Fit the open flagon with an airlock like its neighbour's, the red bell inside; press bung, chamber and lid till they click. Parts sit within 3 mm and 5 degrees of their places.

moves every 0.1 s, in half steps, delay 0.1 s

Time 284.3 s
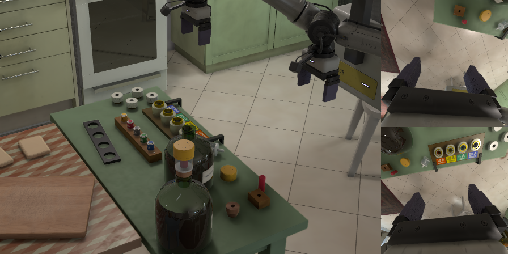C532 R511712712500600500449500586094e546682785 L592711622500600500450500586094e669680600

hold
B505500500
B517500500
B533500501
B547500502
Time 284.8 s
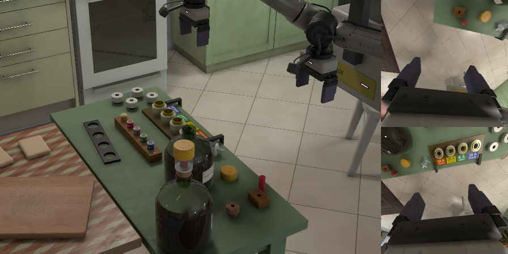C532 R509713711500600500449500586094e544682783 L589711621500600500450500586094e667680599

B555500502
B557499501
B552499501
B541500501
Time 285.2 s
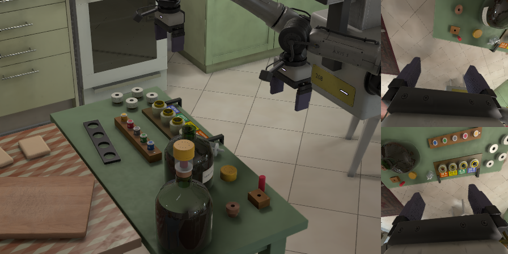C532 R491712700500600500449500586094e526682772 L572711610500600500449500586094e649680588

B526500501
hold
hold
hold
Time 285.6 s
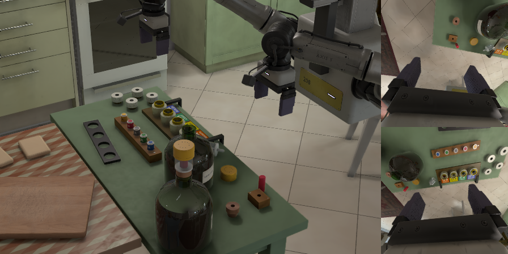C532 R480712693500600500449500586094e515682766 L561711603500600500449500586094e639680582

hold
hold
hold
hold
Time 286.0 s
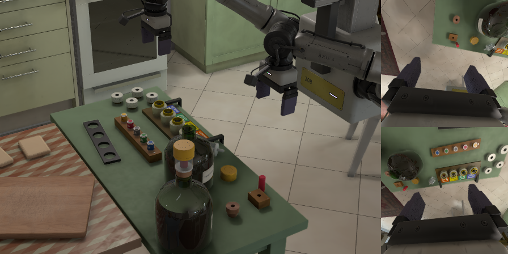C532 R481712694500600500449500586094e515682766 L562711604500600500449500586094e640680582

hold
hold
hold
L493518501
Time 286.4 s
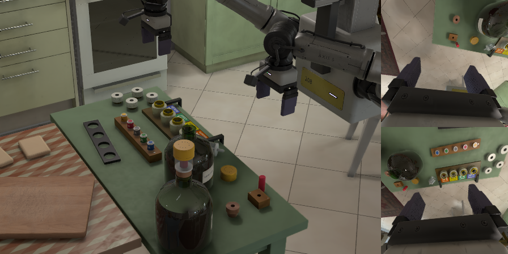C532 R481712694500600500449500586094e515682766 L562711604500600500449500586094e639680582

L487542502
L477568501
L470584502500500500462
L464596504e466530491
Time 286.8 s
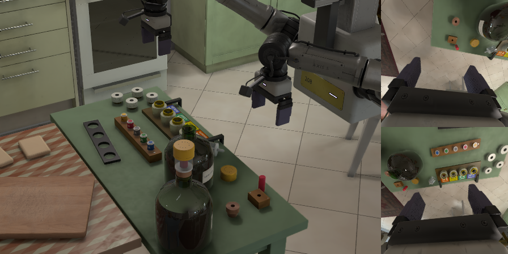C532 R481712694500600500449500586094e515682766 L559721604500600500449500586094e637683581

L461600505e464528495
L461600502e460534495
L461598502e457538495
L461600502e456538497
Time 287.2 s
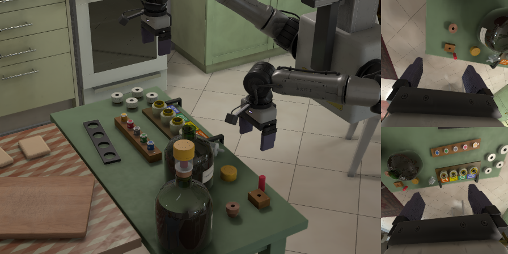C532 R481712694500600500449500586094e515682766 L551741605501600500449500586082e629690580

L462600503e455540499
L464600504e457544500
L469602504e459546501
L473602504e461548502
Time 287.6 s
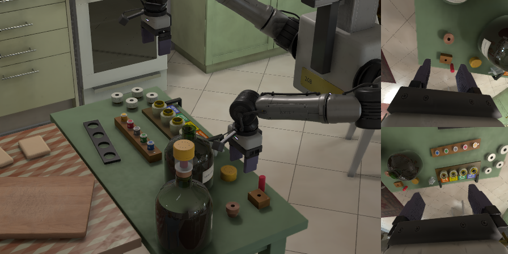C532 R481712694500600500449500586094e515682766 L543762606500600500449500586056e620698580

L477600501e465548502
L484594501e470546502
L489584499e477540501
L496564500
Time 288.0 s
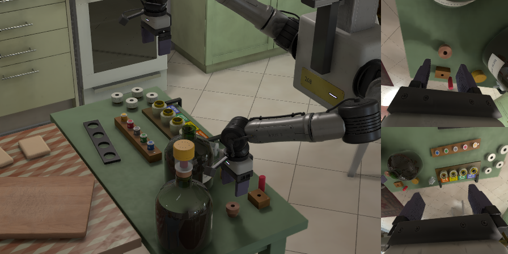C532 R481712694500600500449500586094e515682766 L539783606500600500449500586056e612708580

L497542501
L500520500
hold
hold
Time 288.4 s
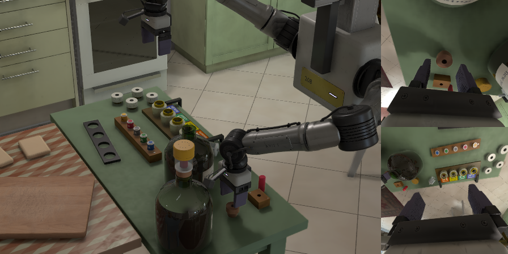C532 R481712694500600500449500586094e515682766 L538790606500600500449500586056e610714580

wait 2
L500512500
L500524500
L500536500
L500536500
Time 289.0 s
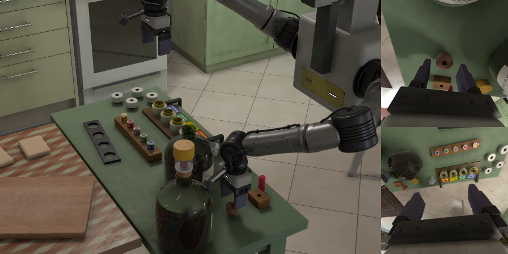C532 R481712694500600500449500586094e515682766 L538793606500600500449500586056e609715580

L500530500
L500518500500502500460
L500510500500502500460
L500506500500500500460
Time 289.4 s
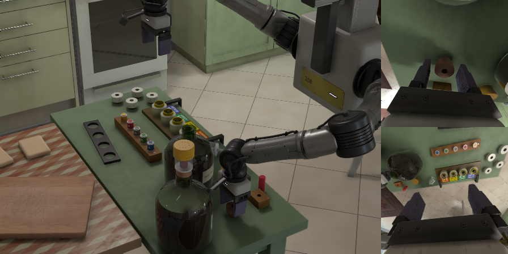C532 R481712694500600500449500586094e515682766 L538798606500600500449500586056e608718580

hold
L500500500500500500460
L500500500500500500460
hold
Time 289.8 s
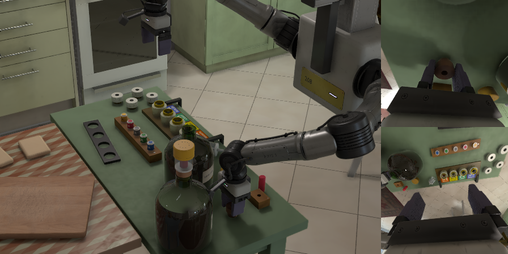C532 R481712694500600500449500586094e515682766 L538800606500600500450500586038e608719580

hold
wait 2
R513520498501504498500 L500476500e504484500
R527542496503510495500 L499450502e509468500
R547566493506518489500 L492418507e507456504
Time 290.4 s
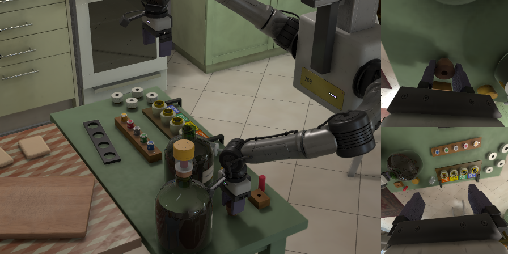C532 R482715693501600500450500587094e515682766 L538796606500600500450500586038e608718580

R560580489507526486460 L488400514e504448509
R570588487507530483500 L478392525e496444516
R572588488506532480500 L471394534e485448524
R572584488507534479500 L461400545e474452532
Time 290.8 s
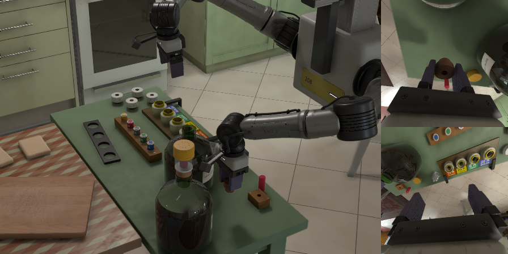C532 R495731691511599504467500595094e513686768 L535776610500600500450500586038e609708582

R568584486505534478500 L454406553e465456540
R567580485502534479500 L449412559e457460547
R564582486502534479500 L444418563e451464554
R563584488500534478500 L440428570e446470560
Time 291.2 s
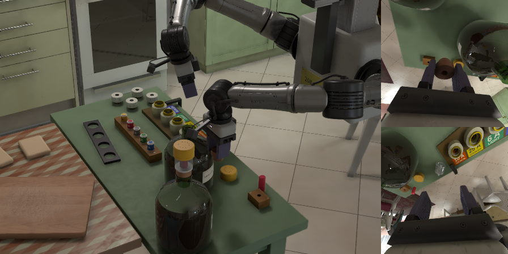C532 R509749688527596502492500600059e510692767 L526757621500600500450500586038e602698590

R558590488498534478500 L437436573e442476567
R554596488498534478500 L436448575e439484572
R549600489497532480500 L437460573e440492575
R536600492496528482500 L449486559e453504559
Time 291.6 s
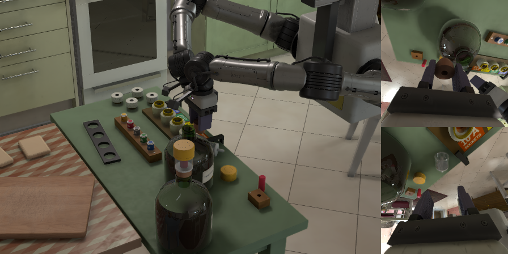C532 R521768685541591494516500599054e507700766 L513744636501600500450500586038e590693604

R523592494496522486500 L464508542e464510542
R512572495497514492500 L482522522
R505548496498508495500 L493522505
R499524497 L499514497
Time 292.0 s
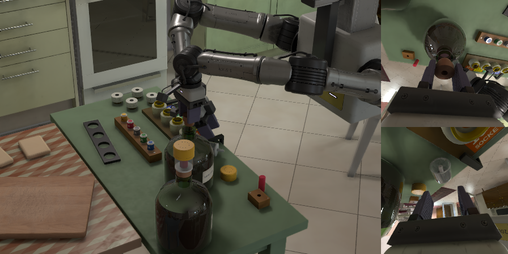C532 R526785684547587486529500596054e504711766 L506746644501600500450500586038e582695614

hold
hold
hold
L501506503
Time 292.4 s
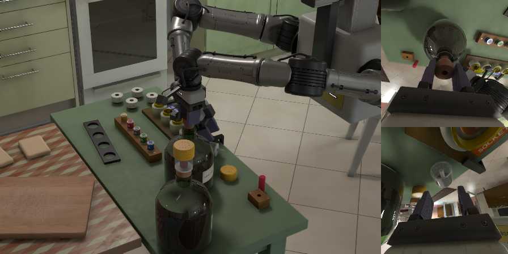C532 R525787684548586485530500595054e503713766 L506747644500600500450500586038e582696613

L501512503
L499516502
L500512500
L500512500
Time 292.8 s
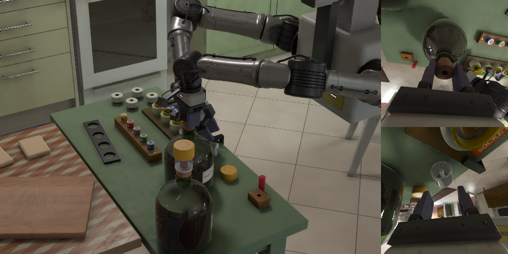C532 R525787684548586485530500595054e503713766 L506749644500600500450500586038e582696613

L500510500
L500512500
hold
hold
L501506498
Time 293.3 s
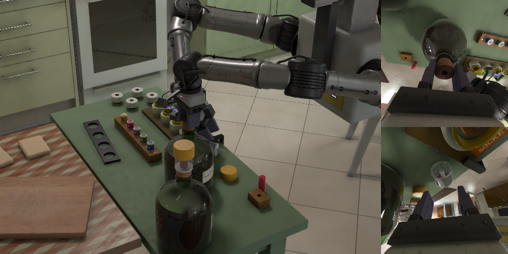C532 R525787684548587485530500595054e503713766 L506749644500600500449500586038e582697613

L501502498
L504502497
hold
L501502498
L500504500
hold
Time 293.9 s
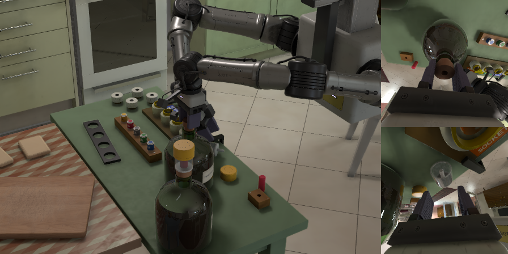C532 R525787684548587485530500595054e503713766 L507750644500600500449500586038e582697612

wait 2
L500512500
L501522503
L503528504
L505530503
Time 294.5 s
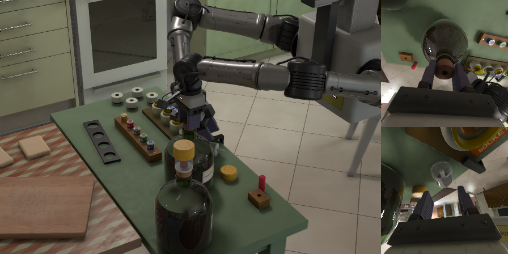C532 R525787684548587485530500595054e503713766 L506751644500600500449500586038e582698612

L505532503
L507536504
L507536504
hold
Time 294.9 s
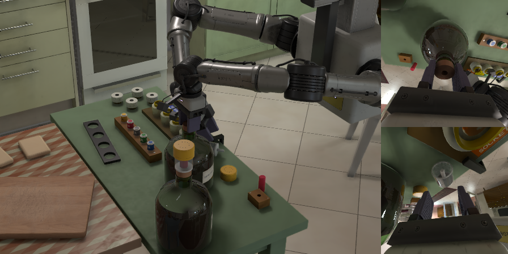C532 R525787684548587485530500595054e503713765 L506753644499600500449500586038e582699612

hold
L504514502e498500504
L502502501
L500498500
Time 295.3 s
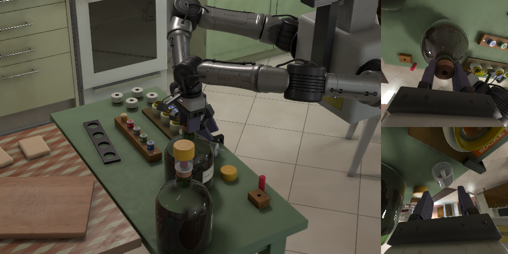C532 R525787684548587485530500595054e503713765 L506753644500600500449500586038e582698612

hold
hold
hold
R500520500
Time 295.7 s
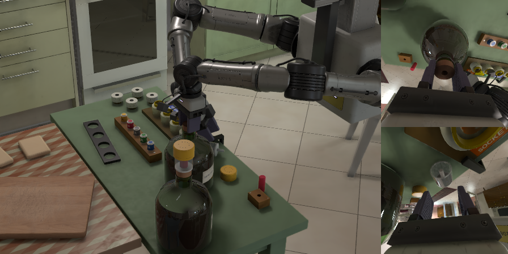C532 R525787684548586485530500595054e503713766 L506753644500600500449500586038e582698612

R502540501
R503558499
R501560498e496528486
R500550500e498518487
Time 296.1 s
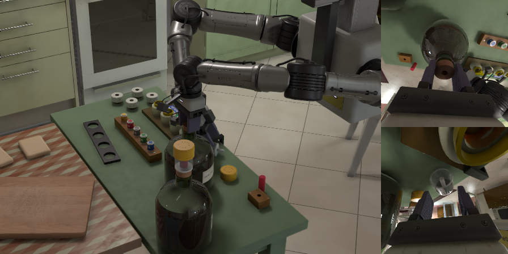C532 R526793684548586485530500595054e503717764 L506753644500600500449500586038e582698612

R500532500499500502485e498512495 L500498500500502500514
R499516502
R498508499
R498504499 L500498500500500500500
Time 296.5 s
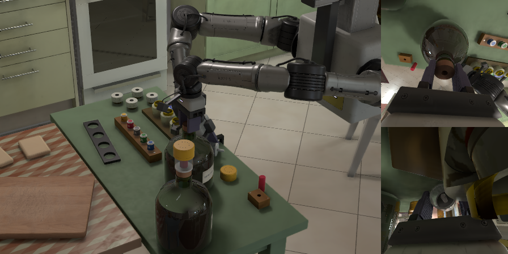C532 R526801684547587485530500595054e502720762 L506753644500600500450500586040e582698612

hold
hold
hold
hold
R502480501501500503500 L500480500
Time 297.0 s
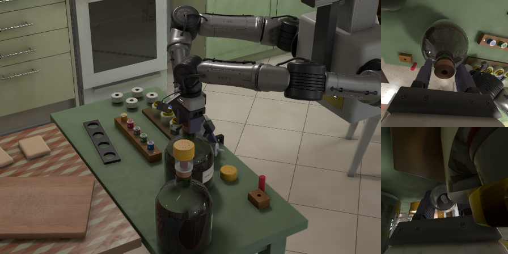C532 R526801684547587485530500595044e502721762 L506753644500600500450500586052e582698612

R500458500503500506500 L504458497
R493430496507496522500 L518448487
R487414491511492535500 L535456473500500500485
R487404482512490545500e525402470 L561470453e557470448
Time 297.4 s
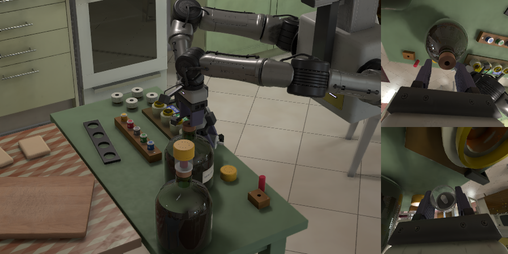C532 R525791684538592488529500596044e503714762 L509745642500600500450500586052e583695611

R485408476514490550500e530408460 L582490439e575476431
R482414470512488554500e538408450 L592506433e583486424
R479420466512488554500e546408443 L591514435e584496427
R477424463510490553500e551414438 L589520434e586504432
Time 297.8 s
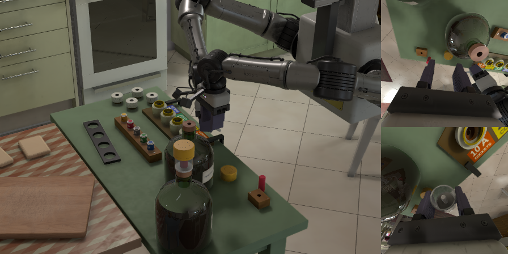C532 R521773679504600499521500598044e509694754 L525743630499600500450500586037e597690598

R475428462509490552500e555422439 L589520434e588508436
R475428457508490554500 L589522434e590512441
R475430453508490554500 L589524434e592516447
R475432448506488553500 L588524436e593520452
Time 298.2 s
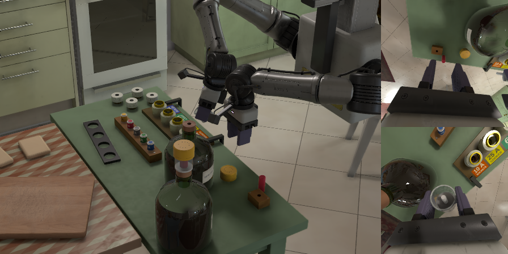C532 R516757671466594504514500599044e520677742 L543748616499600500450500586037e616692585

R473432445505488555500 L588520436e595522457
R471432439505488555500 L582518439e591522464
R470432432503490554500e538490441 L574514446
R470438428502490548500e528506442 L555510459
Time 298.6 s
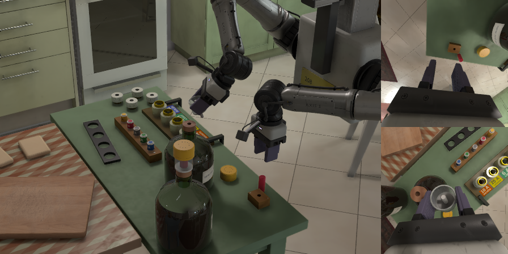C532 R510743659433574504506500600044e533668729 L561752603500600500450500586037e635696576

R469450430500492543500e530510443 L536506474
R476472442500494534500e519518451 L518504487
R484496458499494524500e496528464
R491514479501496512500e488526480
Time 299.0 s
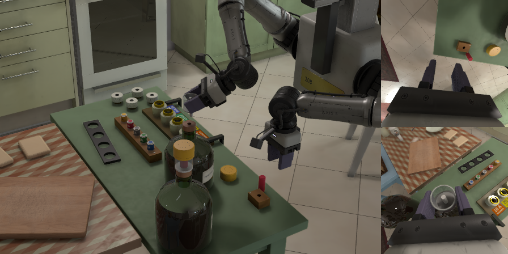C532 R505735645415553501501500600044e539670717 L568753598500600500450500586037e645699573

R495518493
R500514500500500500500
hold
hold
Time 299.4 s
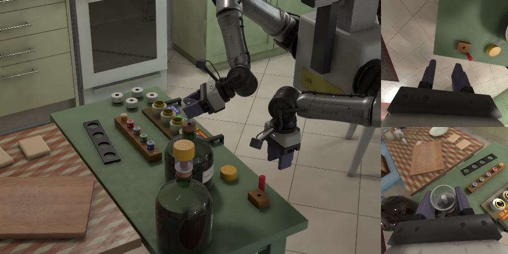C532 R504737644413550499499500600044e537674714 L568753598500600500450500586037e645699573

R499500502
hold
hold
R500506500
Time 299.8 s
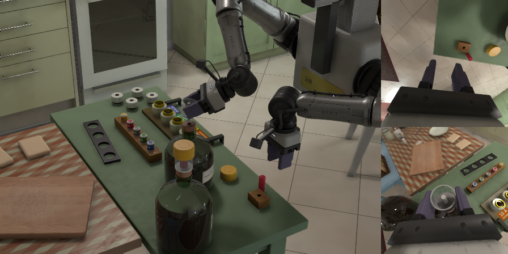C532 R504738644413550499499500600044e537674715 L568753598500600500450500586037e645699573

R501512498
R501514498
R500510500
R498506499
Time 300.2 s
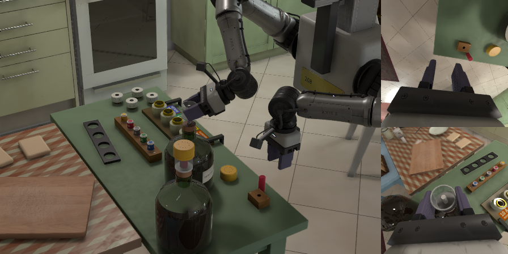C532 R504740644413550499499500600044e537675714 L568753598500600500450500586037e645699573

hold
R500500500
hold
R500502500
R500512500
R500522500e486520497
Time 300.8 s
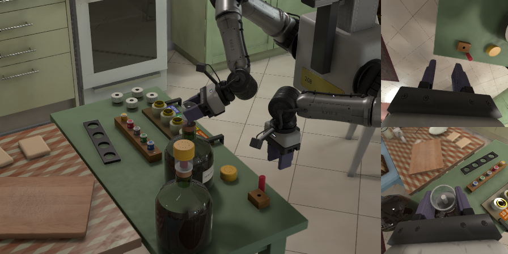C532 R504740644413550499499500600044e536675714 L568753598500600500450500586037e645699573

R500528500e479528498
R501528503e479528498
R503524504
R504520502
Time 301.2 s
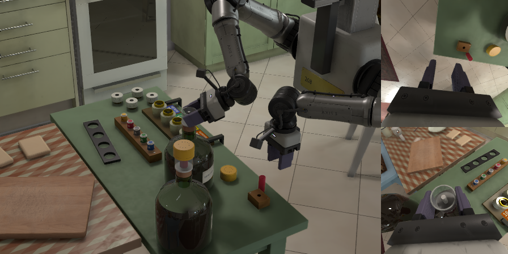C532 R504745644413550499499500600044e533680713 L568753598500600500450500586037e645699573

R503520504
hold
L504500502
hold
hold
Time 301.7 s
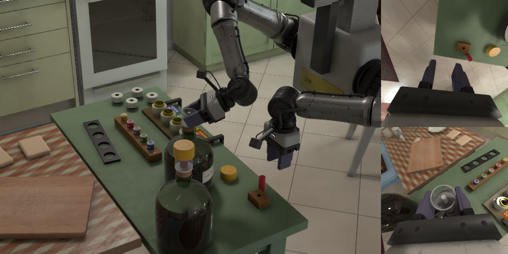C532 R504745644413550499499500600044e532680713 L567753598500600500450500586037e645699573

R501510503
R499500502
R499498502
hold
hold
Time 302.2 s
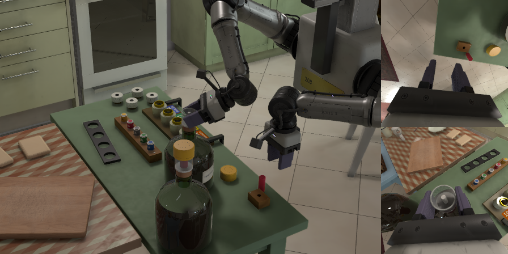C532 R504745644413550499499500600044e532680713 L568753598500600500450500586037e645699573

hold
R500498500500500500513
hold
hold
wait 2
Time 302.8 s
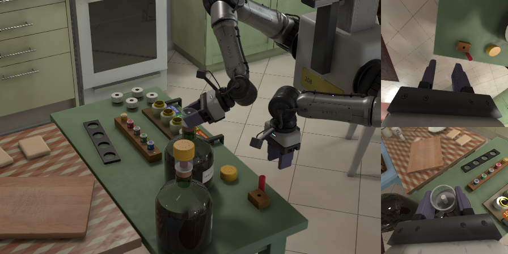C532 R504745644413550499499500600048e532680713 L568753598500600500450500586037e645699573

hold
R500496500 L501502503
R500480500 L498514517
R500460500 L495526536
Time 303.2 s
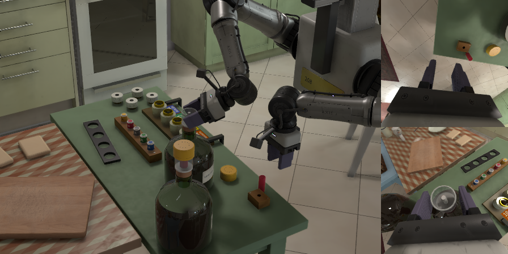C532 R504745644413550499499500600057e532680713 L568753598500600500450500586037e645699573

R499442502501500498500 L490542562
R502434505500502496500e512466524 L487550581
R512446524500504487500e505464537 L485556592
R523468546500506475511e491470552 L485556594
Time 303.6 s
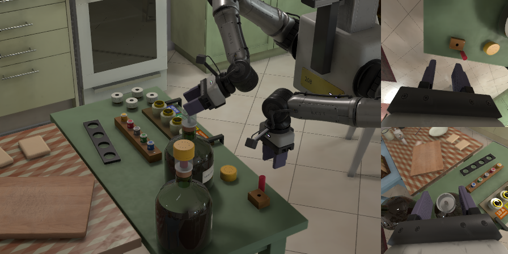C532 R504734644414551500500500600057e534675717 L566760610500600500450500586037e638699574

R533496570499508463500e473482569 L487562593
R543514586499512454500e463492582 L486568587
R545528591498514449500e457506586 L490574567
R545534587497514446500e453516584 L494574546
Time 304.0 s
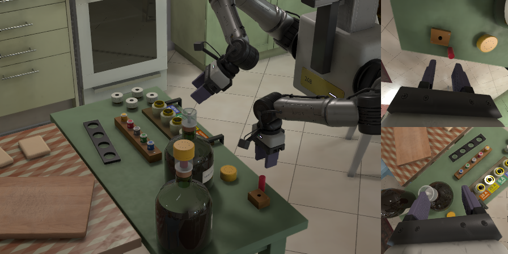C532 R512732659432573504507500600068e530671730 L563775630500600500450500586037e622701578

R546542581495514445500e452526583 L497560523
R547544579495514445500e453534584 L498544508
R545548578492514446500e453544588 L500522500
R545552578491514448500e457552590
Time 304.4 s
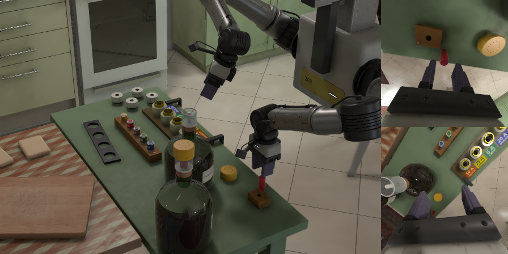C532 R522740676464593506516500599068e521675748 L562787635500600500450500586037e613707580

R542552574491512452500e464552585 L500500500
R538550565494510460500
R527540548494508472500
R518528530496506482500
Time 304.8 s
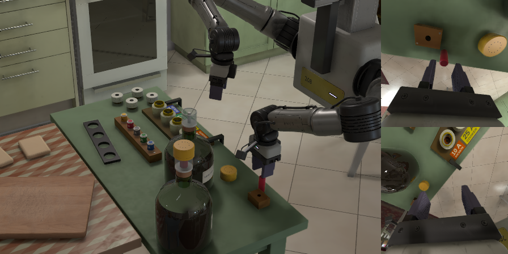C532 R530750690494600501524500597068e513685765 L562787635500600500450500586037e613707580

R508516515
hold
R500500500
hold
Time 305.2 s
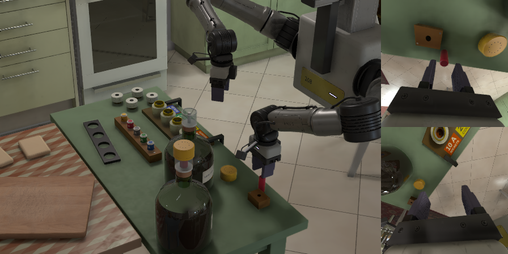C532 R531753693500600500526500597068e512689770 L562787635500600500450500586037e613707580

hold
hold
L501518498
L503534499
L502538501
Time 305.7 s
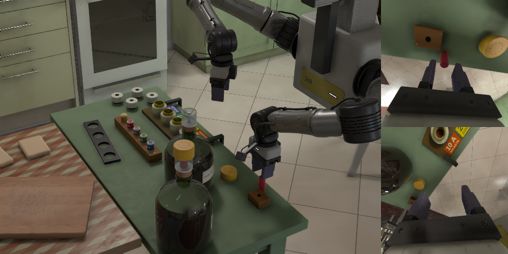C532 R532753693499600500526500597068e512689770 L562789635500600500450500586037e613708580

L500526500500500500481
L500516500
L500508500
hold
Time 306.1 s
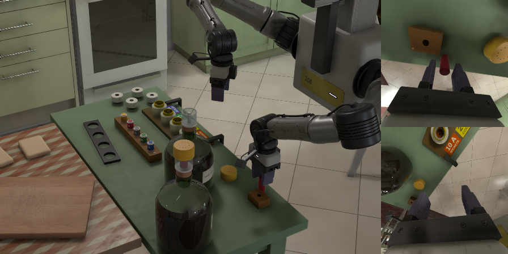C532 R532753693499600500526500597068e512689770 L562794635500600500450500586037e611712580

hold
hold
hold
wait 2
L503480499e506482501
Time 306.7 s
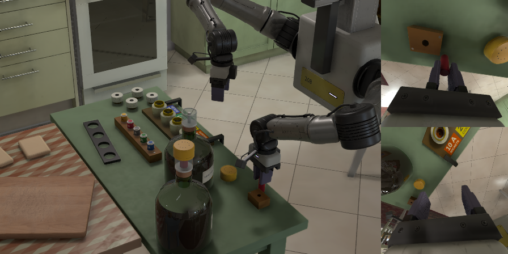C532 R532753693499600500526500597068e512689770 L562795635500600500450500586020e611712580

L506458501e513470500
L513432505e523458499
L515416510e527450501
L501402512e524444506
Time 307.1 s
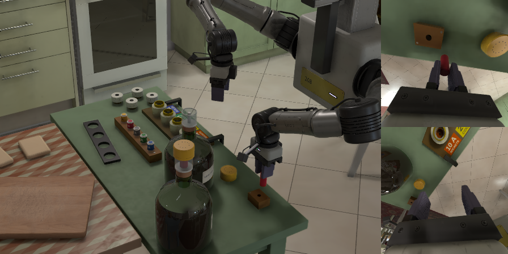C532 R531753693499600500526500597068e512689770 L564787635500600500450500586020e614707580

L482396513e510446515
L461396513e497448523
L448402513e485454528
L439408513e477460531
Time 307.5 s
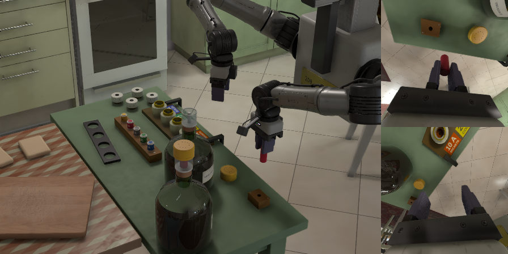C532 R532753693499600500526500597068e512689770 L561766638500600500450500586020e616695583

L434412513e471464534
L428418512e463468539
L422422511
L417426511
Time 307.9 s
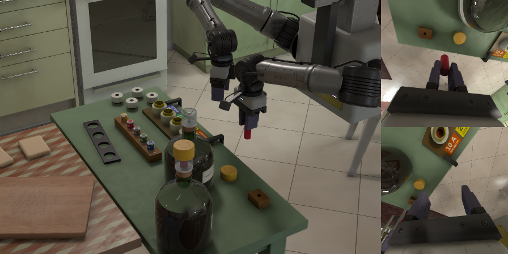C532 R532753693499600500526500597068e512689770 L548747640500600500450500586020e610688590

L414430509
L409434509
L408442508
L403452508e437496568
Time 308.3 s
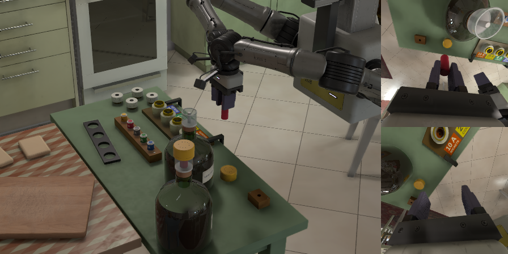C532 R532753693499600500526500597068e512689770 L530732643500600500450500586020e600685600

L404464506e437502573
L418484502
L437506499
L465520497
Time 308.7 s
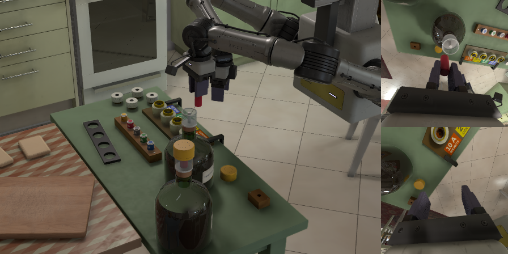C532 R531753693499600500526500597068e512689770 L511724644500600500450500586020e587685614

L488522498
L499514497
hold
hold
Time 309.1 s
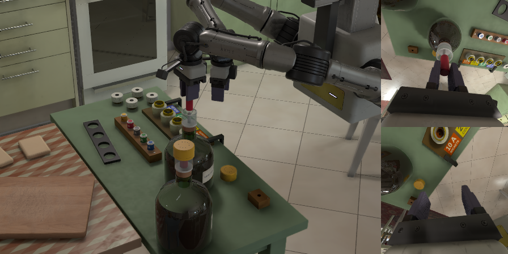C532 R532753693499600500526500597068e512689770 L507728644500600500450500586020e583689617

hold
L499510502
L499520502
L499528502
L500530500
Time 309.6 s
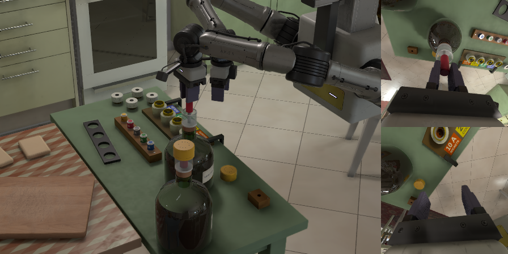C532 R532753693499600500526500597068e512689770 L507730644500600500450500586020e583689616

L500532500
L500532500
L500528500e499506497
L500520500
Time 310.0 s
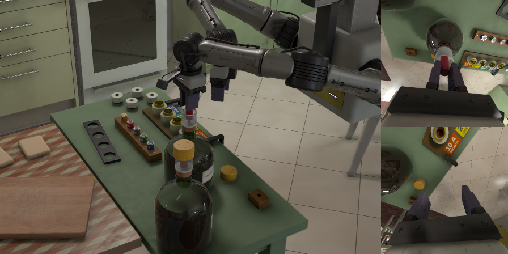C532 R532753693499600500526500597068e512689770 L506736644500600500450500586020e583692615

hold
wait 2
L500502500500500500513
hold
hold
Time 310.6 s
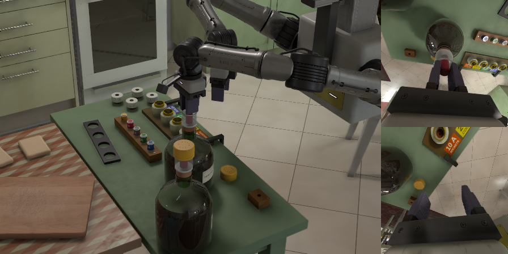C532 R531753693499600500526500597068e512689770 L506739644500600500450500586020e583693615

hold
hold
hold
R505508498 L500488500
R519524494 L500470500
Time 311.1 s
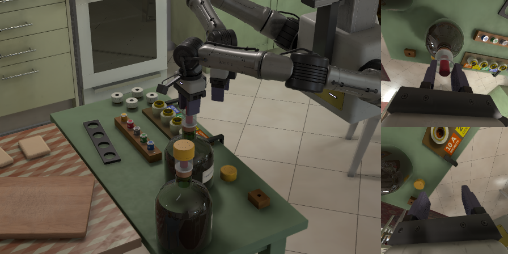C532 R532753693499600500526500597068e512689770 L506739644500600500450500586033e583693614

R531542480 L506454492
R539556457 L517450477
R535562435 L534460457500500500540
R527562419e498522397 L554474436500500500540e554478445
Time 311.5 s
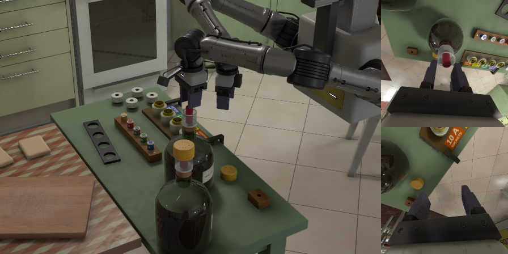C532 R536759690499600500526500597068e510691762 L507732643500600500450500586033e585690614

R517562412e503528395 L566490422500500500540e569482430
R509560410e506534399 L570502419500500500540e572492427
R502562411e508544407 L570510419501500498540e573504430
R493564415e511548415 L569514421501500498540e573508434
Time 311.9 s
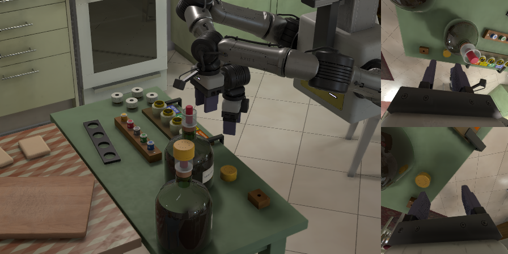C532 R541773671500600500526500597068e510697741 L520728628499600500450500586040e597686601

R488566424e509552428 L568514418500500500540e575510440
R487566439e507550443 L568514418500500500536e575512443
R487560459e505544460 L570516419e577516448
R491546479e502532479 L569516421e576518454
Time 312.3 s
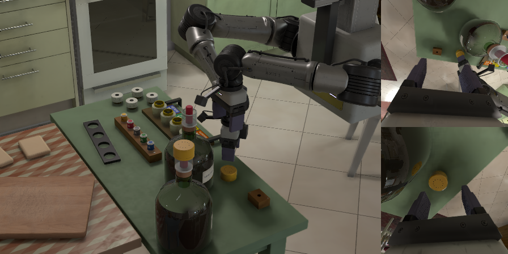C532 R539785657500600500526500597068e512707725 L532730613499600500450500587071e613689588

R493528492e500520491 L564514425e572518461
Re499508497 L559510431e565516467
R497502501 L548506444
L535502460
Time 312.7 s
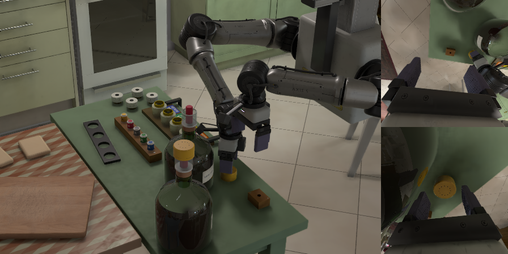C532 R538793653500600500525500597068e513712722 L548734595500600500450500586094e628692579

L519500476
L507500490
hold
L500500500
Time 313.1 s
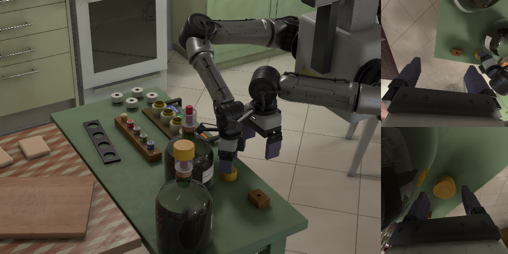C532 R538793653499600500526500597068e512712722 L552734589500600500450500586094e633694577

hold
R501508498
R503520499
R503532499
R503540499
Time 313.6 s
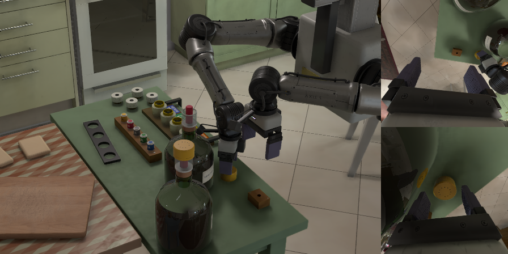C532 R538795653499600500526500597068e512713721 L553734589500600500450500586094e633694577

R500538500
R500528500
R500516500500500500479
R500508500
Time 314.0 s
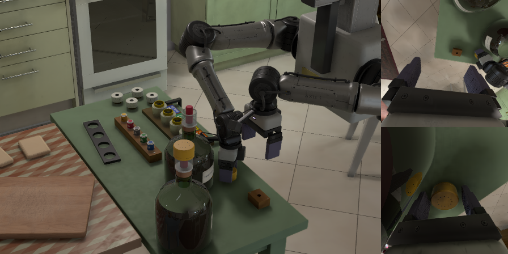C532 R538802653500600500526500597068e512718720 L553734589500600500450500586094e633694577

R500504500
R500502500
hold
hold
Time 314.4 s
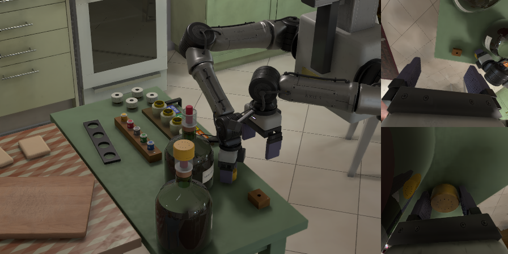C532 R538804652500600500526500597054e512719720 L552734589500600500450500586094e633694577

hold
hold
R500500500500500500495
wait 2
R501478503e501482503
R502452505e501462512
R505424512e500446522
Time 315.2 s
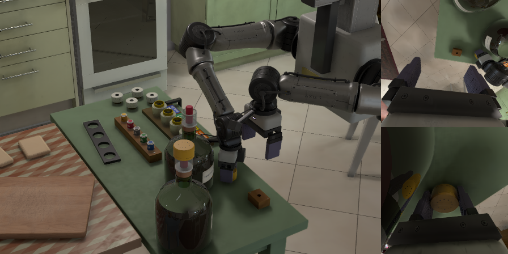C532 R538802653500600500526500597052e512718720 L553734589500600500450500586094e633694577

R509408518e499440531
R506394519e501432537
R500392518e502436539
R494390515e505440539
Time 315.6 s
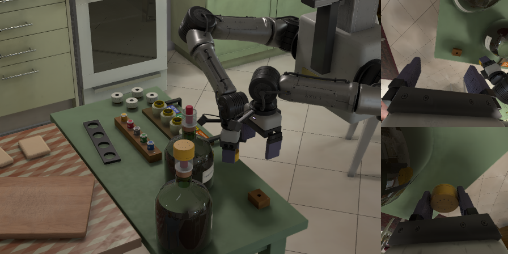C532 R539784656499600500526500597052e512705726 L552734589500600500450500586094e633694577

R487390511e507444538
R479390505e509450534
R473392499e509456530
R464394495e510460523
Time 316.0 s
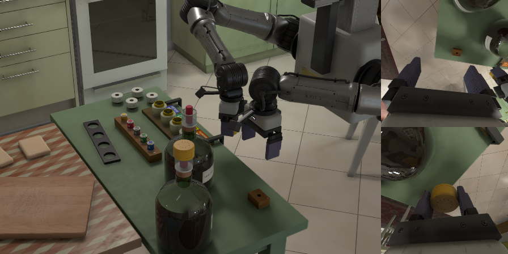C532 R537764658500600500526500597052e514694734 L553734589500600500450500586094e633694577

R457398491e512464515
R448404484e513472505
R440412477e514480494
R429424467e514490478
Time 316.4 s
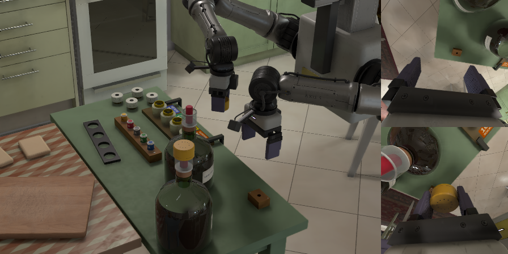C532 R530742657500600500526500597052e516686737 L552734589500600500450500586094e633694577

R421440461e514498465
R422470454e511512454
R433502456e506524449
R455528465e503528461
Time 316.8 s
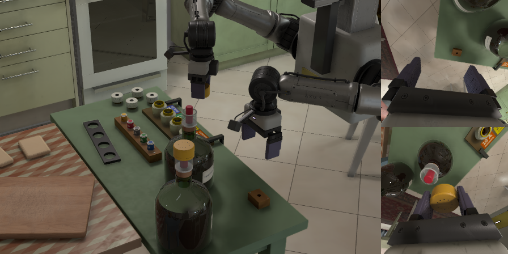C532 R513727649500600500526500597052e519686730 L552734589500600500450500586094e633694577

R477542479e497524476
R491538491
R497528496
R500514500
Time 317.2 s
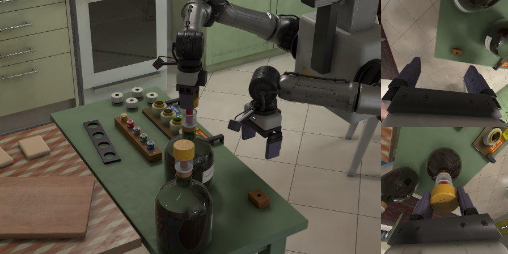C532 R507734644500600500526500597052e519691725 L553734589500600500450500586094e633694577

R500506500
hold
hold
R501506498
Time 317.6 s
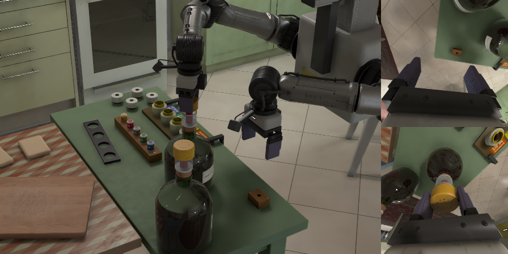C532 R506736644500600500526500597052e518692725 L553734589500600500450500586094e633694577

R501512498
R501516498
R500514500
R500510500
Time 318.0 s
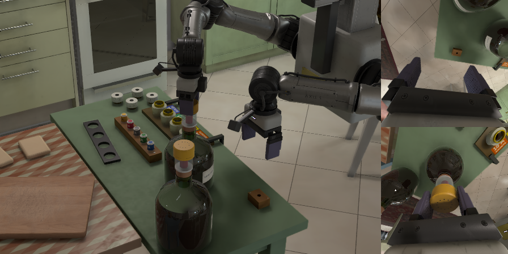C532 R507738644500600500526500597052e518693725 L553734589500600500450500586094e633694577

R500508500
hold
hold
R500500500
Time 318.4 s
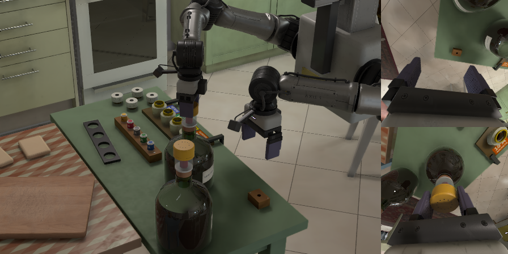C532 R507739644500600500526500597052e517693725 L552734589500600500450500586094e633694577

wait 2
R502506501
R502510501
R502514501
R504520502
R504524502
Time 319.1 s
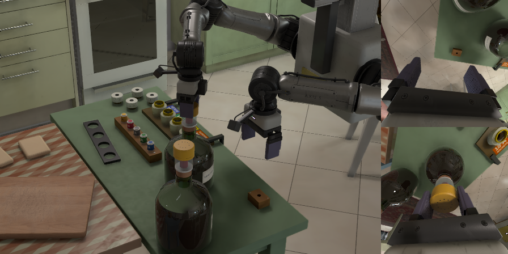C532 R507740644499600500526500597052e517694725 L552734589500600500450500586094e633694577

R505528503
R505528503
hold
hold
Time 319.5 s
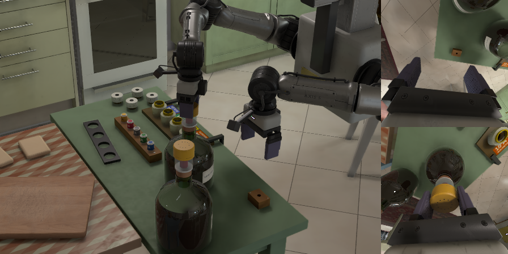C532 R507740644499600500526501597052e517694725 L552734589500600500450500586094e633694577

R504514502
R502500501
R500498500
hold
hold
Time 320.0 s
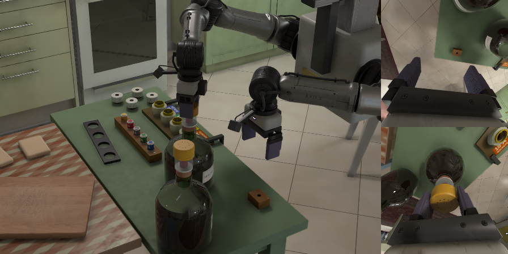C532 R507740644499600500526500597052e517694725 L553734589500600500450500586094e633694577

hold
R500498500500500500513
hold
hold
hold
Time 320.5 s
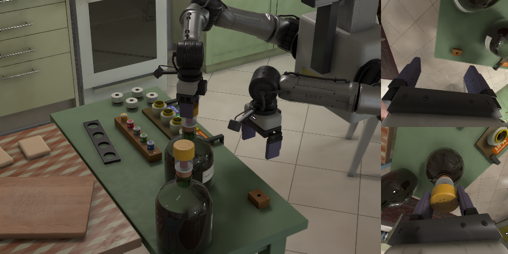C532 R507740644499600500526500597055e517694725 L553734589500600500450500586094e633694577

R500498500501500498530
R500484500
R500466500e512480499
R501438503
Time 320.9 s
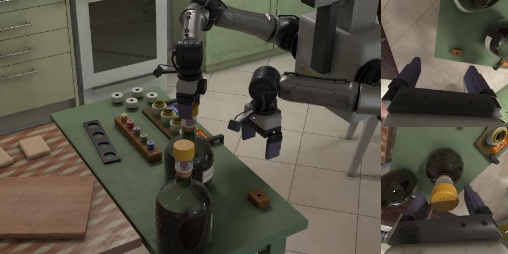C532 R507739644500600500526500597083e517694725 L553734589500600500450500586094e633694577

R504422509
R514422530
R523438555
R532460573e492462579
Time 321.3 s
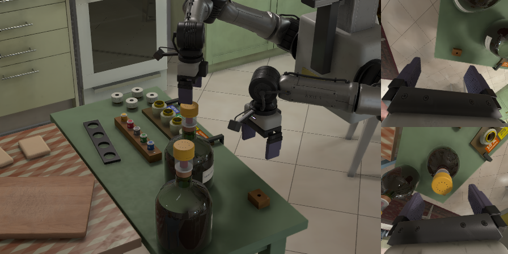C532 R507726645500600500526500597094e520687727 L552734589500600500450500586094e633694577

R533480579500500500500
R527492564
R518496543
R509498521
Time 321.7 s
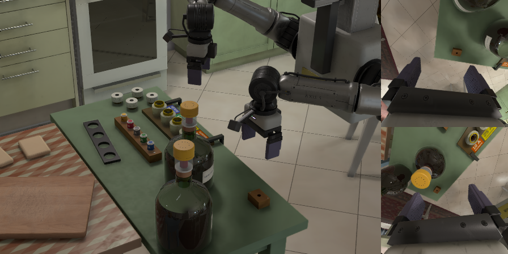C532 R514719661500600500526500597094e518681742 L553734589500600500450500586094e633694577

hold
hold
hold
hold
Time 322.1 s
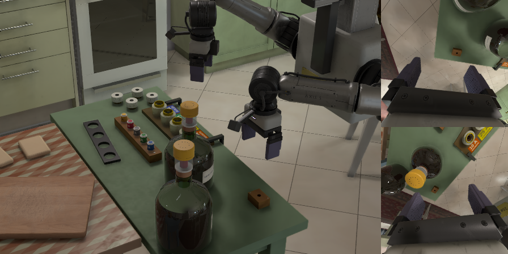C532 R515718663500600500526500597094e518680745 L552734589500600500450500586094e633694577

hold
hold
hold
hold
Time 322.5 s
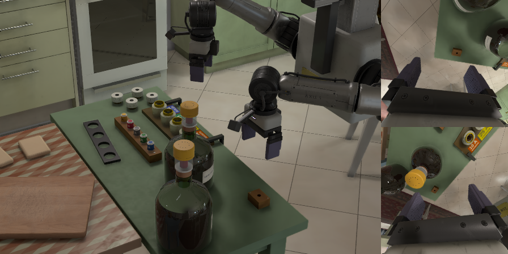C532 R515718663500600500526500597094e518680745 L552734589500600500450500586094e633694577

hold
hold
hold
hold
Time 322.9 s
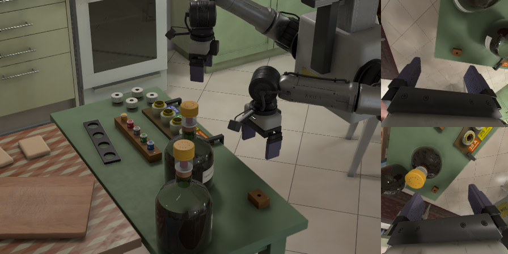C532 R515718663500600500526500597094e518680745 L552734589500600500450500586094e633694577

done
